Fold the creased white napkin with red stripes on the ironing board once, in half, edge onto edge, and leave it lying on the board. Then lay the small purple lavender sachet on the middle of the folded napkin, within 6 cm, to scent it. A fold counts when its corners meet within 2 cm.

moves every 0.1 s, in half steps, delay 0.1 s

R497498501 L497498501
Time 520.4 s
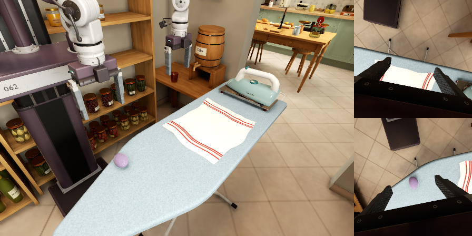C537 R446584371500600500568500573110e391485378 L503586455500600500568500573110e451481454

R512502512506502494500 L512500503506502494500
R536508529514504485500 L535506507514504485500
R557512541519506476500 L552510510519506476500
R568514550521508473500 L562510514521508473500
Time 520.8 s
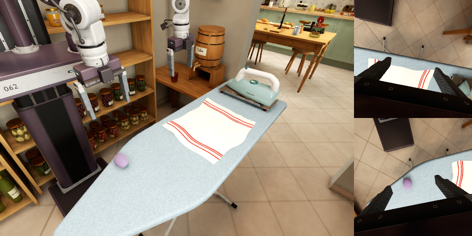C537 R451585375507600506569491572110e391486378 L508588457507600507569490572110e451482453

R570514554524508472500 L565510516524508472500
R571512556525508470500 L566510514525508470500
R572512555525508470500 L566510514525508470500
R570512554525508470500 L566510514525508470500
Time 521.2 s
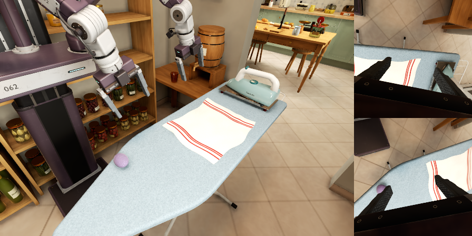C537 R467589387527594522569465564110e395489378 L523590460528593522569464563110e455485450

R570512554525508470500 L566512514525508470500
R570512554525508470500 L567512512522508471500
R571514552525508470500 L566516511522508471500
R571516552523508469500 L564522510525508470500
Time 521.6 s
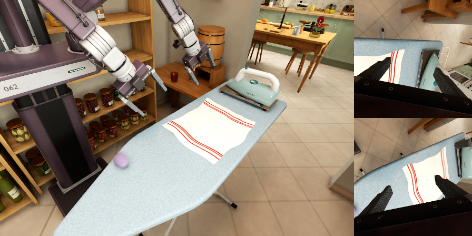C537 R483592398547581535563441551110e400496379 L538594463547581535562441552110e460491446

R571524549523510469500 L560530508526508469500
R569534544526510469500 L557536506525510470500
R563548531522508471500 L548544501521510473500
R554562518516506477500 L540552499517508475500
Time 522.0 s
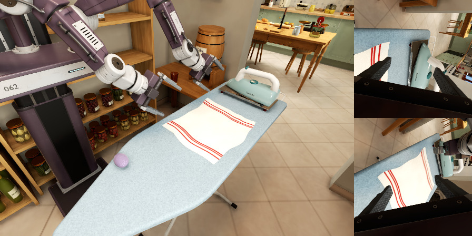C537 R499599408565562544551422536110e408509381 L551602464564563544551422536110e469505441

R540564510512504484500 L530552497512504484500
R526556504 L518544497
R512540500 L505532499
R503526499 L500520500
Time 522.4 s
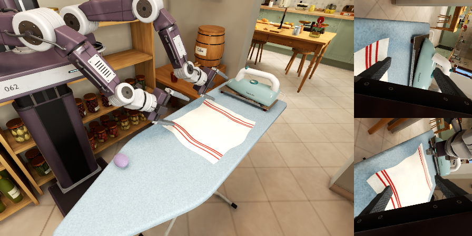C537 R507613410571554546545416529110e413529381 L557613463571553547545415529110e474522439

R498518499 L497516501
R497516501 L497516501
R497510501 L497510501
R497504501
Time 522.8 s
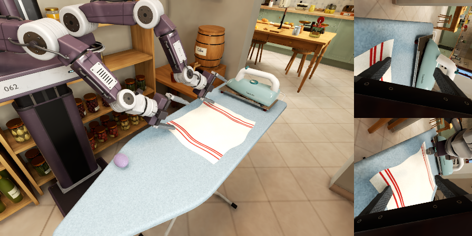C537 R507617410571553546544415529109e413535381 L557617463571553547545415529110e475526439

hold
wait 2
R496508500 L497504501
R496510500 L497508501
R497512501
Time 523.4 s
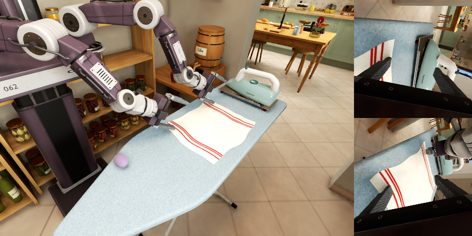C537 R507617410571553546544415529109e413536381 L557617463571553546544415529109e475527439

hold
hold
R488508509 L489506510
R477504519 L479504520
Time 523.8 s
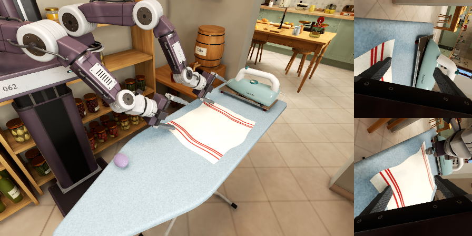C537 R507617410571553546544415529108e413536381 L557617463571553546544415529109e475528439

R470504526 L470502526
R466504529 L466502529
R466504529 L466502529
R467504527 L469504528
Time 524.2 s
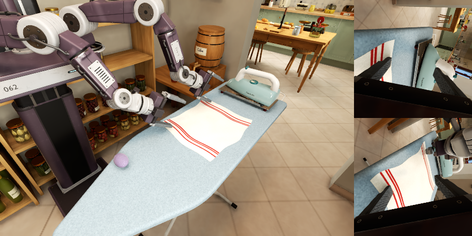C537 R503617414572553546544415529109e413532384 L553617467571553546544415529110e475524441

R468504525 L470504526
R467504527 L469502528
R467504527 L467502527
R468502525 L470500526
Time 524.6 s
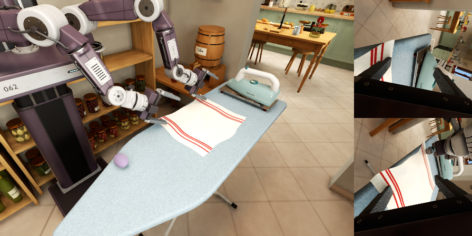C537 R497617419572553546544415529109e413528387 L547617473571553546544415529110e475522445

R468488523502500501500 L471488525503500499500
R467476520503500499500 L472474523
R459478522502500497500 L465476528502500497500
R449492523502498497500 L457490533502500497500
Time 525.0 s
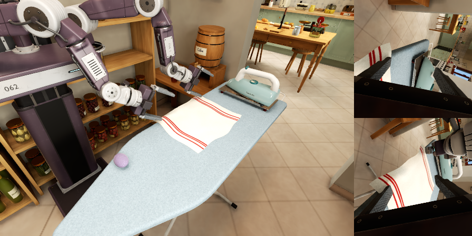C537 R491614424572552546544415528110e412523390 L542615478571552546544415528110e474518448

R446500524502498497500 L454500533502500497500
R448504525 L456506534
R455520520 L462520529
R465534516 L472532520
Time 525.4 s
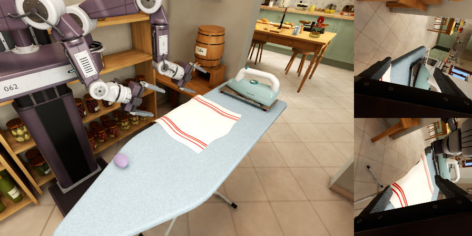C537 R481614429573550547542414528110e411519394 L533615485573551547542414528110e474517453

R479546508 L482544510
R493554500 L493552503
R504556493 L504554493
R510552487 L510548487
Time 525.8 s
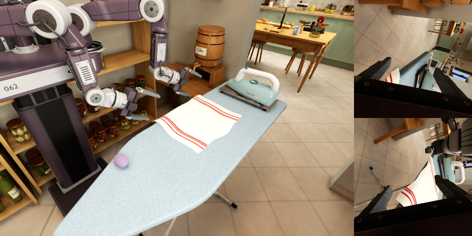C537 R476624431572550547542414528110e412528397 L529624488573550547542414527110e477526456

R515542483 L516538481
R517530480 L517530480
R509516485 L511516486500500500500
hold
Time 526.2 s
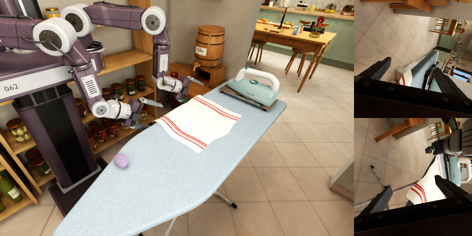C537 R480633428572550547542413528110e413538394 L533634485573550547542414527110e477536453

hold
hold
hold
hold
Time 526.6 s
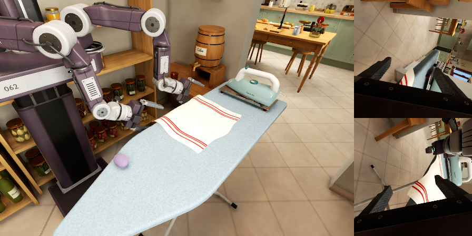C537 R480634427572550547542414528110e413539393 L533634484573550547542414527110e477536452

R498496499 L496496500
R497496501
hold
L497496501
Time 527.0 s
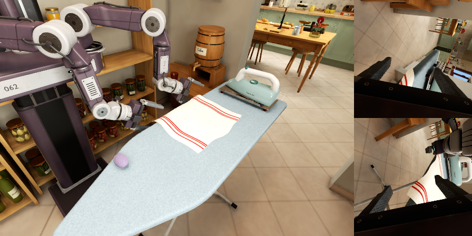C537 R480634427572550547542414528110e413538393 L533634484573550547542414527110e477536452

hold
R498498499500500500460 L498498499500500500460
R498498499500500500460 L498498499500500500460
R498498499501500498460 L497498501501500498460
R496498500501500498460 L497498501501500498460
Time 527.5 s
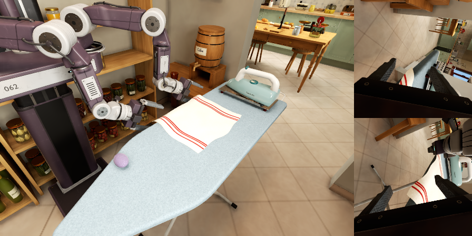C537 R480634427572550547542414528098e413538393 L533634484572550547542414527072e477536452

R496498500500500500460 L498498499500500500460
R497498501500500500460 L498496499500500500460
R497498501500500500463 L497496501500500500470
hold
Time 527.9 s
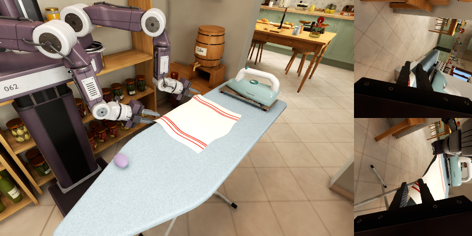C537 R480634427572550547542413528028e413539393 L533634484573550547542413527016e477536452

hold
hold
R498496499502502501500 L497496501502502501500
R497486501512508507500 L496486500510508506500
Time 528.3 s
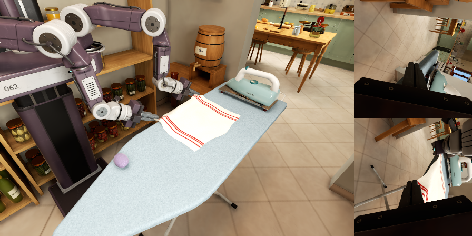C537 R480634428572550547542413528002e413539393 L533634484573550547542413527002e477536452

R493474503520516514500 L495474501520514514500
R493468503525520517500 L493466503526518518500
R495466501526520518500 L495466504526520518500
R496468502526518518500 L496466502526520518500
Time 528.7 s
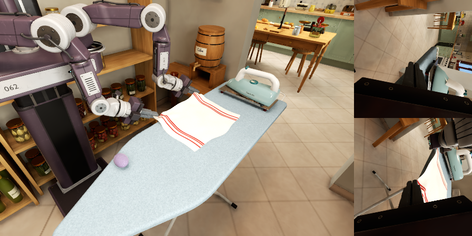C537 R480630428573551546552415512002e413534394 L532630485572551547552415512002e477531453

R496468502526518518500 L496468502526518518500
R496468502526520518500 L497468501526518518500
R497468501526520518500 L497466501526518518500
R497468501526520518500 L497466501526518518500
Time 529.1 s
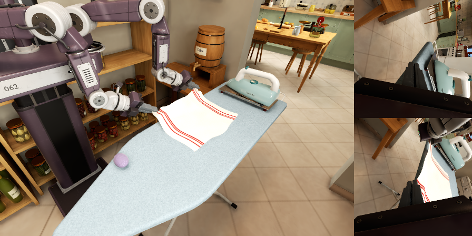C537 R479623428572552546563423487002e412527394 L532623485572552546563423487002e476524453

R497468498526520518500 L497468501526520518500
R498466499526518518500 L498466499526520518500
R498466499526518518500 L498466499526520518500
R498468499526520518500 L498468499526518518500
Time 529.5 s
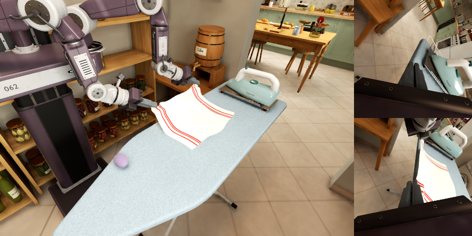C537 R479616428572552546569438463002e411520394 L532616485572552546569438463002e474517453

R498468499526520518500 L498468499526518518500
R498468499526520518500 L500466500527520516500
R498470499523518516500 L498468499524518514500
R498480499515512509500 L497480501514510511500
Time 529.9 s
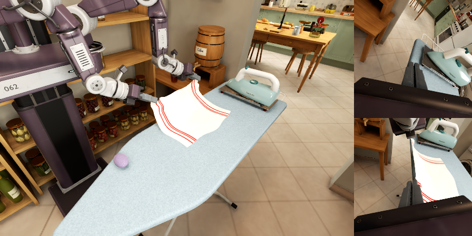C537 R480609428571553546569457442002e409513394 L532609485571553546569457442002e472510453

R497492501505504503500
hold
L498498499
hold
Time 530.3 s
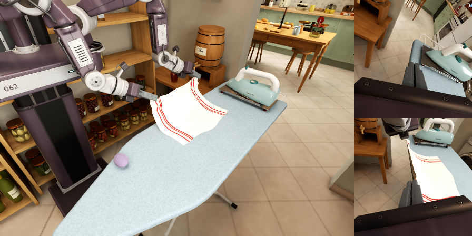C537 R480607428571553546568464436002e408511394 L532607485571553546569464437002e471508453

hold
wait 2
R512494484510510506500 L513494482511512504500
R527490467520520510500 L529490466520522510500
R534490459523524512500 L535490458523524512500
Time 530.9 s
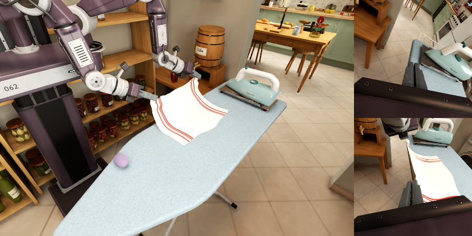C537 R481607427572553546567467433002e408512393 L534607483572553546567467433002e471508452

R535494458525524513500 L536490456525524513500
R535496460525524513500 L535494458525524513500
R534500462523526512500 L535500458523524512500
R534506462522526513500 L534504459522524513500
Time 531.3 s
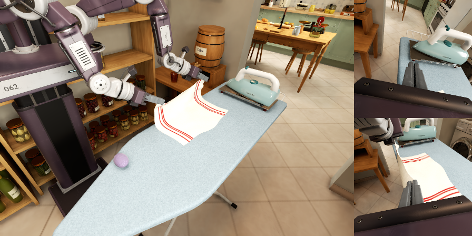C537 R489606418574552543556487418002e410514388 L542605474574552542556487418002e471509447

R533510461522524513500 L534506459524526514500
R531514463525524513500 L534512459525526513500
R530518465525526513500 L532518458523524512500
R530522465523526512500 L530522462523524512500
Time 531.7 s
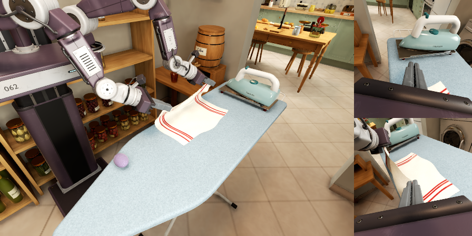C537 R497608410576552538540508409002e411518384 L550608465577552538540508409002e473513443

R529524466523524512500 L531522463523526512500
R528526468523524512500 L530524465523526512500
R527528470523526512500 L528528465522524513500
R526530469523526512500 L527530467524524514500
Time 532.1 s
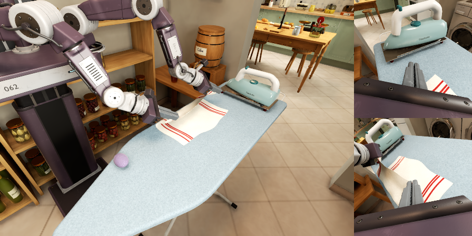C537 R504614403578553534522528406002e413527382 L557613457578553533521528406002e474521440

R527530470525524513500 L527532467525524513500
R527528470524524514500 L528530468523526512500
R527526470522524513500 L529528466522524511500
R526522471516518508500 L527522470515518509500
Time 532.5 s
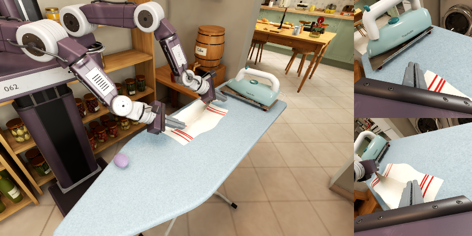C537 R511621396578555530501546411002e413537380 L564621450578555529501546411002e475530438

R524518475510512503500 L524518475510512506500
R512508484 L514508485
R501500494 L501500494
hold
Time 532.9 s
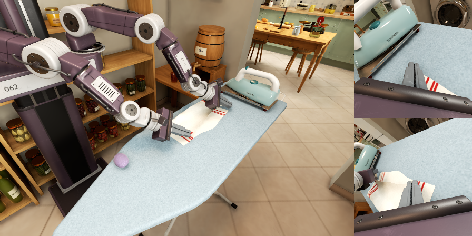C537 R516625391578556527491553416002e412547378 L570626444578556527491553416002e475539436

hold
hold
hold
hold
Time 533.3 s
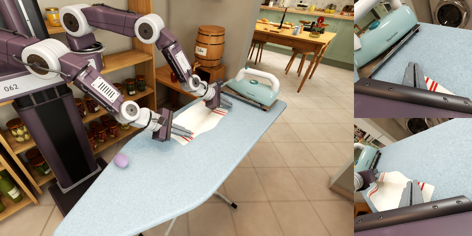C537 R516625391579556527491553416002e412548378 L570625444578556527491553416002e475539436

R493496500
hold
hold
hold
R496498500502500501520 L497496501500500500520
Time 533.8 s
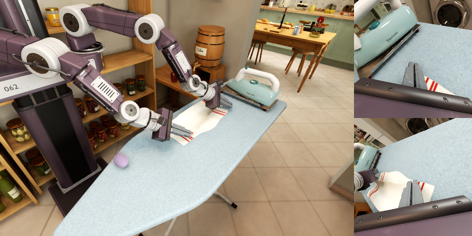C537 R516625391579556527491553416002e413547378 L570625444578556527491553416002e475539436

hold
R496498500500500500500
hold
R497496501 L498496499
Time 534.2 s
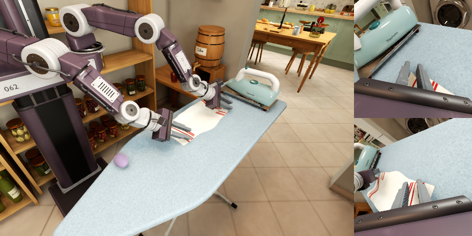C537 R516625391578556527491553416022e412547378 L570625444578556527491553416022e475538436

R501488498496496500500 L503486495496496500500
R506480494489492498500 L505474491489492498500
R501470494482486499500 L498464496482486499500
R494466499475482499500 L484462504477482500500
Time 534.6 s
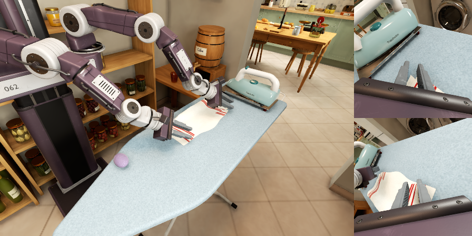C537 R517623390578557527494550414022e413547377 L571623443578557527494550414022e475537436

R484468507472480500500 L466470506474480501500
R475474515474480501500 L456484504472478500500
R470488519475480499500 L452494502473478498500
R470504519475478499500 L452502502475480499500
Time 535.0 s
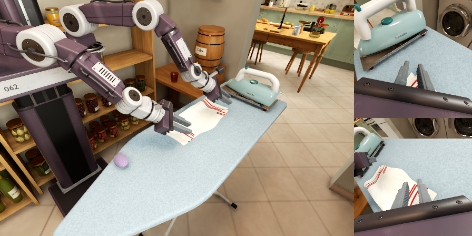C537 R515617391574562527507532406022e413537378 L565617444574562527507532406022e474526436

R477518514472478500500 L458514500474480501500
R486526508472480500500 L468526499474480501500
R491532504475482499500 L479536499475480499500
R495532501478482498500 L490538501477482500500
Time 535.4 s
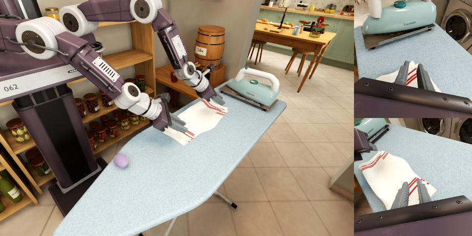C537 R511621394570567525522513403022e413535381 L557620444570567525522513403022e474522436

R496524500487488499500 L495528501486488501500
R495516501 L496518500
R495514501 L497512498
R496512500 L497512501
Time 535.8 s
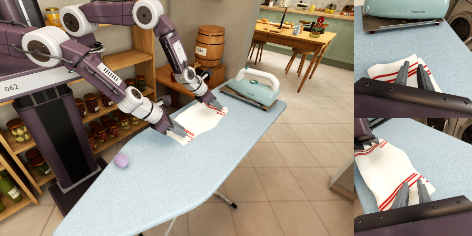C537 R511627395568569524531502405022e413541381 L556627444568570524531502405022e475527437

R496506500 L497506501
hold
hold
L497502501
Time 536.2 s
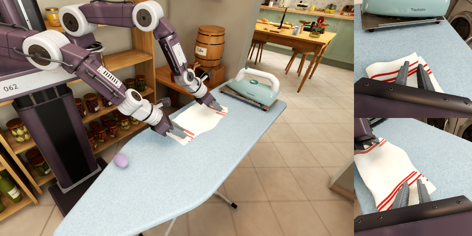C537 R511628395568569524530502405022e413543381 L556629444568569524530503405022e475529436

R494502499
R491502492 L496502495
R488502486 L496502488
R485502482 L496502484
R485502482 L495502481
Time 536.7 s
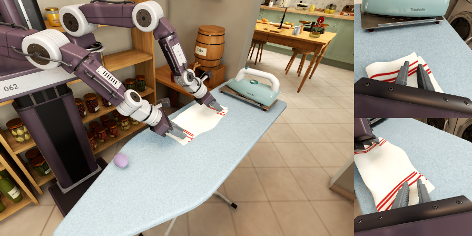C537 R510628394569569524531502405021e413542380 L556629443568569524531502405022e475529436

R486502480 L492502481
R485500482 L493500484
R487488487 L494488490
R489472496 L493474496
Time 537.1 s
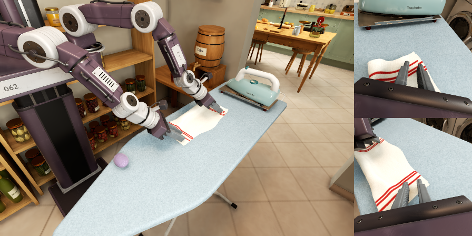C537 R508628390569569524531503405021e413540378 L556629440568569524531503405022e474529434

R479454499 L486456503
R462446501 L474444508
R446446500 L459442515
R434450500499500502500 L449446516
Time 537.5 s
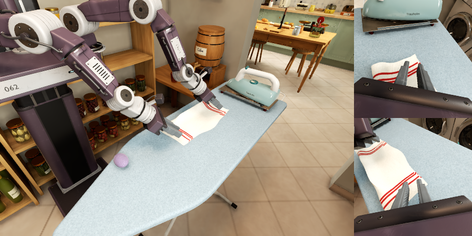C537 R504620389568569524530503405022e413528378 L553621440568570523530503405022e472520434

R438458498 L451456515
R450468498 L462466512
R470484499 L479480508
hold
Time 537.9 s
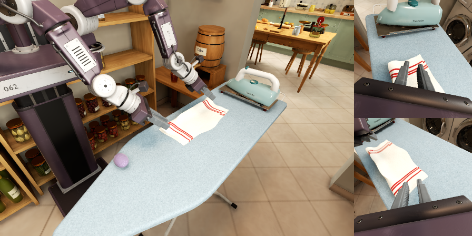C537 R493611389568569523530502405022e409512378 L544611443568570523530502405022e468507435

hold
hold
hold
R495496501
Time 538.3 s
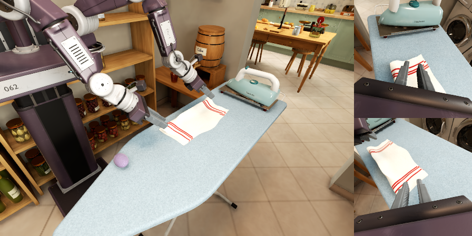C537 R492611389568570523530502405022e408511377 L543611443568570524530503405022e468507435

L495496501
hold
hold
hold
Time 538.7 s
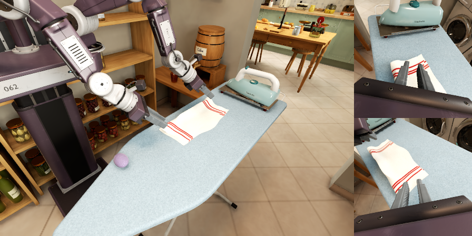C537 R491611389568570523530502405022e408511378 L543611443568570524530503405022e468506436

R479496485 L475494480501508503540
R458490468 L451490457502516508540
R443486454 L431484440503522514540
R434486447 L420484431503526518540
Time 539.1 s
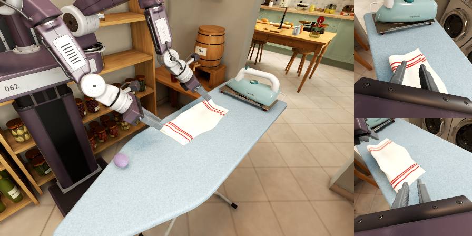C537 R486610385568570523530502405022e407509375 L536610437566572519523505403049e466503434

R431486445 L416486426505526519520
R432486446 L414486425505528519500
R432486446 L416486426504528521500
R431486445 L416486426504528521500
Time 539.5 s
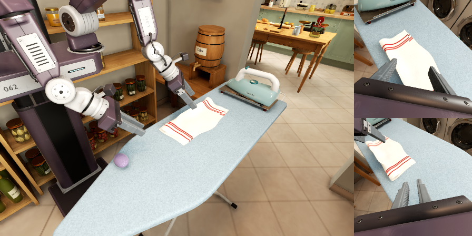C537 R472607373568569523530502405022e401502366 L518606422559580509501510401082e457494428

R431486445 L415486424504528521500
R431486445 L413486423504528521500
R431484445 L413486423502528520500
R431486445 L415486424502530520500
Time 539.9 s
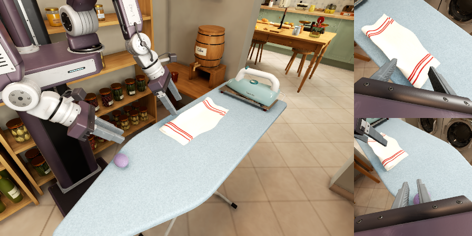C537 R457604361568569523530502405022e394497356 L501604405548588501479512403082e447487423

R431486445 L414490425504530521500
R431486445 L413494423504528521500
R431486445 L414500421504528521500
R432488443 L414506421504530521500
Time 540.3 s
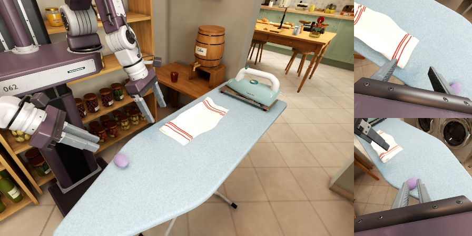C537 R442601348568569523530502405022e383493347 L483602389534594495458511410082e438483418

R433486444 L416512422501530522500
R432486446 L418516423501528522500
R432486446 L421522425502528520500
R436488448 L425526427502526520500
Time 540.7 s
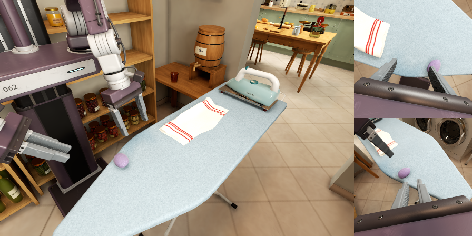C537 R427598336568569523530502405022e371491339 L465604372519598493439506421082e433486411

R447490457 L436524439501522517500
R459492466 L453520453501518514500
R478494482 L475510476499510509500
L490502494
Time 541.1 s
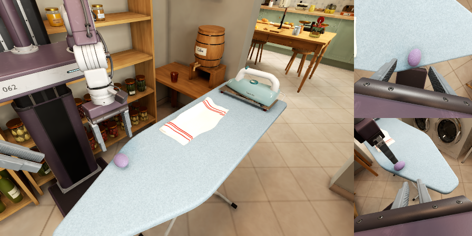C537 R417596327568569523530502405022e362490335 L454609360508599493427501431082e430492403

R500500504500500500500
hold
hold
hold
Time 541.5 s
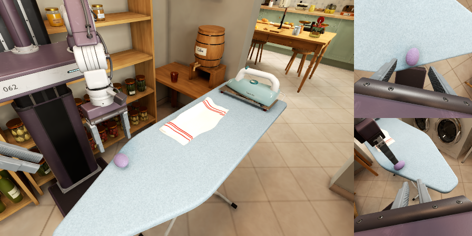C537 R416596327568569523530502405022e361490334 L453609360507599493427500432082e430493403

hold
R502498504 L502500504
R504498505 L504502505
hold
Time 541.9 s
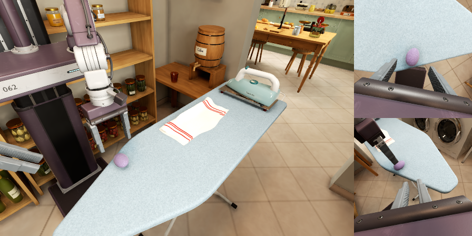C537 R417596327568569524530503405022e361490335 L453610360507599493427500432082e430493403

hold
R501498503
hold
L501502503500500500484
L503518502500498500500
L505534499500496500500
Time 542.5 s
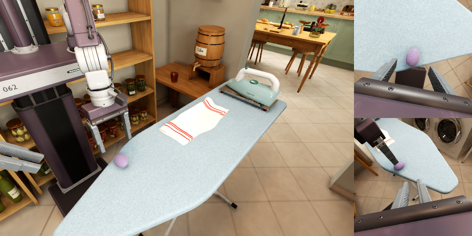C537 R417596327568569523530502405022e361490335 L454610360507599493427500432082e431494402

L507546497500494500500
L507552497500494500500
L505554499500494500500
L505550499498496499500
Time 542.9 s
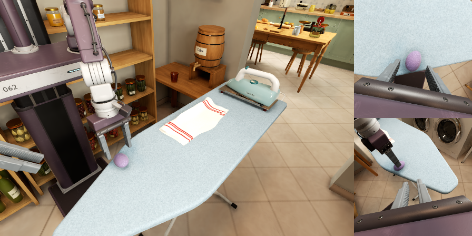C537 R417596327568569523530502405022e361490335 L455620359507600494430500429066e433501398

L504540498
L502528501
L501512503
hold
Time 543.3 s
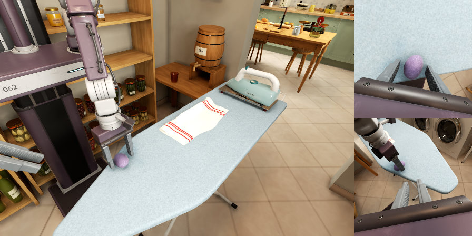C537 R417596327568569523530502405022e361490335 L456629358507600493431500428066e435508395

L499498502
hold
L499498502500500500469
hold
hold
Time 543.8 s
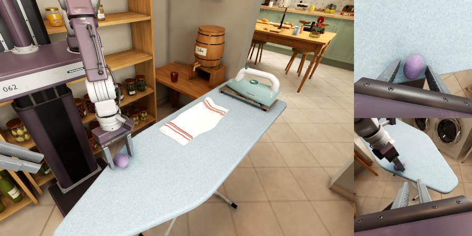C537 R417596327568569523530502405022e361490335 L456630358507600493431500428057e435508395

hold
L501492503
L502474504
L505454508
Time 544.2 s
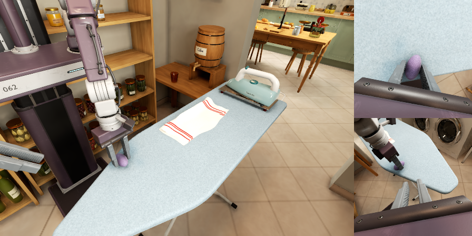C537 R417596327568569524530503405022e361490335 L456629358507600493431500428037e435508395

L512438514
L520434521
L523438523
L522452522
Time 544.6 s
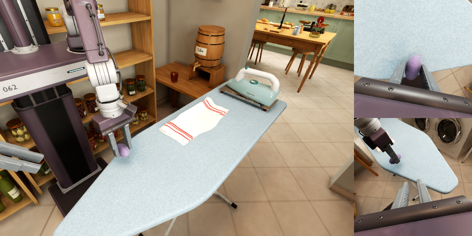C537 R417596327568569524530503405022e361490335 L458617361507599493431500428037e435499400

L512474514
hold
hold
hold
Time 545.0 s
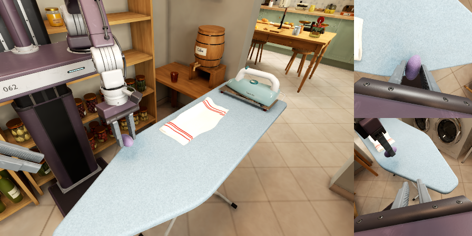C537 R417596327568569523530502405022e361490335 L461611364507600493431500428037e435494404

L518498520500492500500
L544498540500484500500
L562498556500478500500
L572498566500474500500
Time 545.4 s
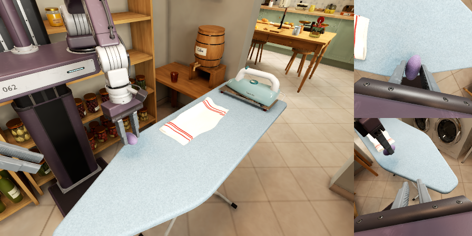C537 R417596327568569524530503405022e361490335 L466611367507600494435500424037e438494406

L578498572500472500500
L579498575501470498500
R499500502 L579498575501470498500
L580496573501470498500
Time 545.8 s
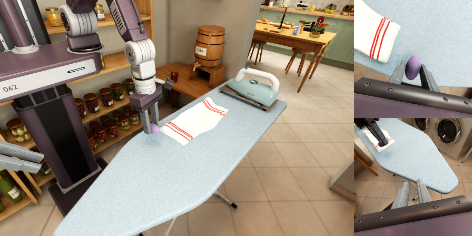C537 R417596327568569523530502405022e361490335 L482611382508600495452500412037e447494414

L580496573501470498500
L580498573501470498500
L581498574501470498500
L581498574501470498500
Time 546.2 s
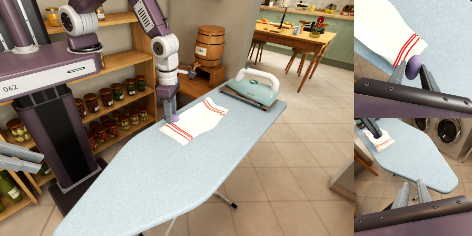C537 R417596327568569523530502405022e361490334 L500610397509600497473499404037e456496423

L580498573501470498500
L579502571501470498500
L574522567501472498500
L565544560501476498500
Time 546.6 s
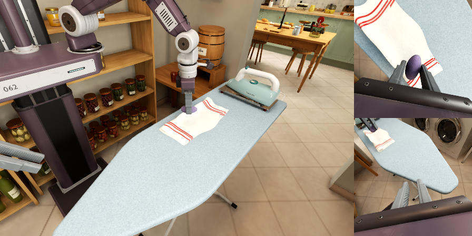C537 R417596327568569523530502405022e361490335 L518610413509600499495499400037e464503431

L544560540501486498500
L523568521
L508560507
L500542500
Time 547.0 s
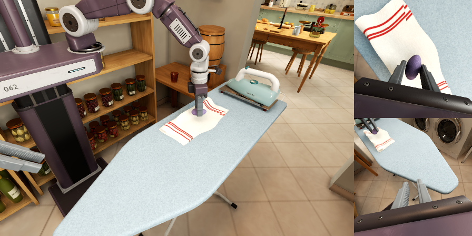C537 R417596328568569523530502405022e362490335 L528623422509600500507500400037e472516435

L498520499
hold
hold
hold
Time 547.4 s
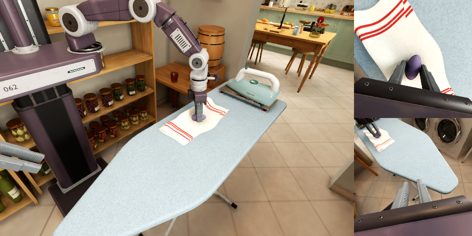C537 R417596327568569523530502405022e361490335 L528629422510600500507500400037e473521435

hold
hold
hold
L496496500
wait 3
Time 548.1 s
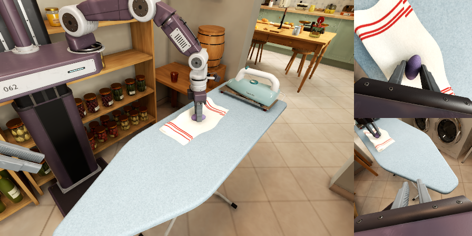C537 R417596327568569523530502405022e362490335 L528628422510599500507500400037e473520435

L500498500500500500530
hold
hold
hold
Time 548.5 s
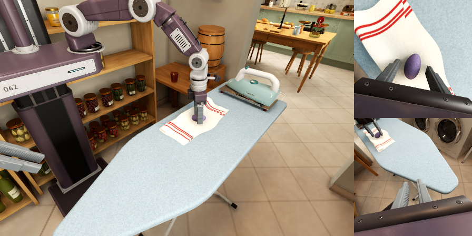C537 R417596327568569523530502405022e362490335 L528628422510599501507500400067e473521435

L496488502
L495468501
L487444502
L476426505
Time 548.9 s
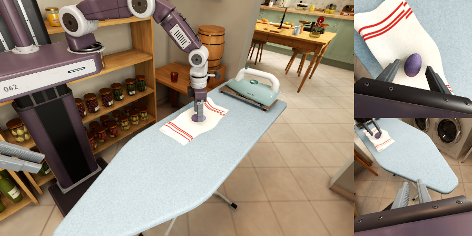C537 R417596327568569523530502405022e362490335 L528624422510599500507500400067e472518435

L463418508
L448418513
L439424517
L432432520
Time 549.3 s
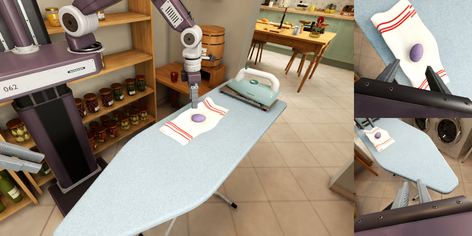C537 R417596327568569524530502405022e361490335 L519607424511599500507500400067e465501437

L436442518
L447454515
L466470510
L484488507
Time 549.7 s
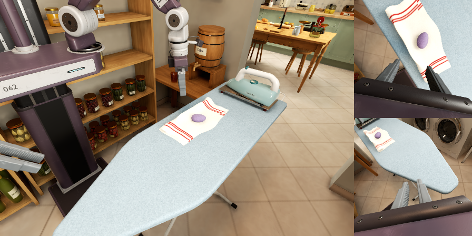C537 R417596327568569523530502405022e362490335 L507595427511599500507500400067e454486440

hold
L499500502
L497498501
hold
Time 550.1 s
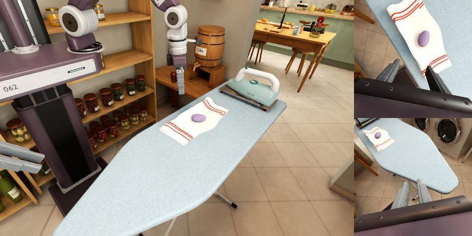C537 R417596327568569523530502405022e362490334 L506595427510599501507500400067e453485440

hold
hold
hold
hold
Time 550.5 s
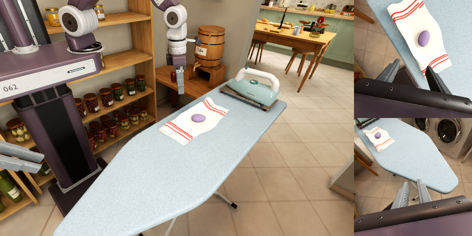C537 R417596327568569523530502405022e362490335 L506595427510599501507500400067e453485440

hold
hold
hold
hold
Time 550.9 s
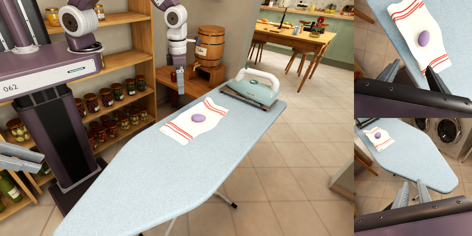C537 R417596327568569523530502405022e362490335 L506595427510599501507500400067e453485440

hold
hold
hold
hold
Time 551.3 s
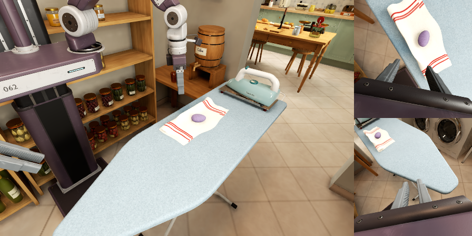C537 R417596327568569523530502405022e362490335 L506595427510599501507500400067e453485440

done
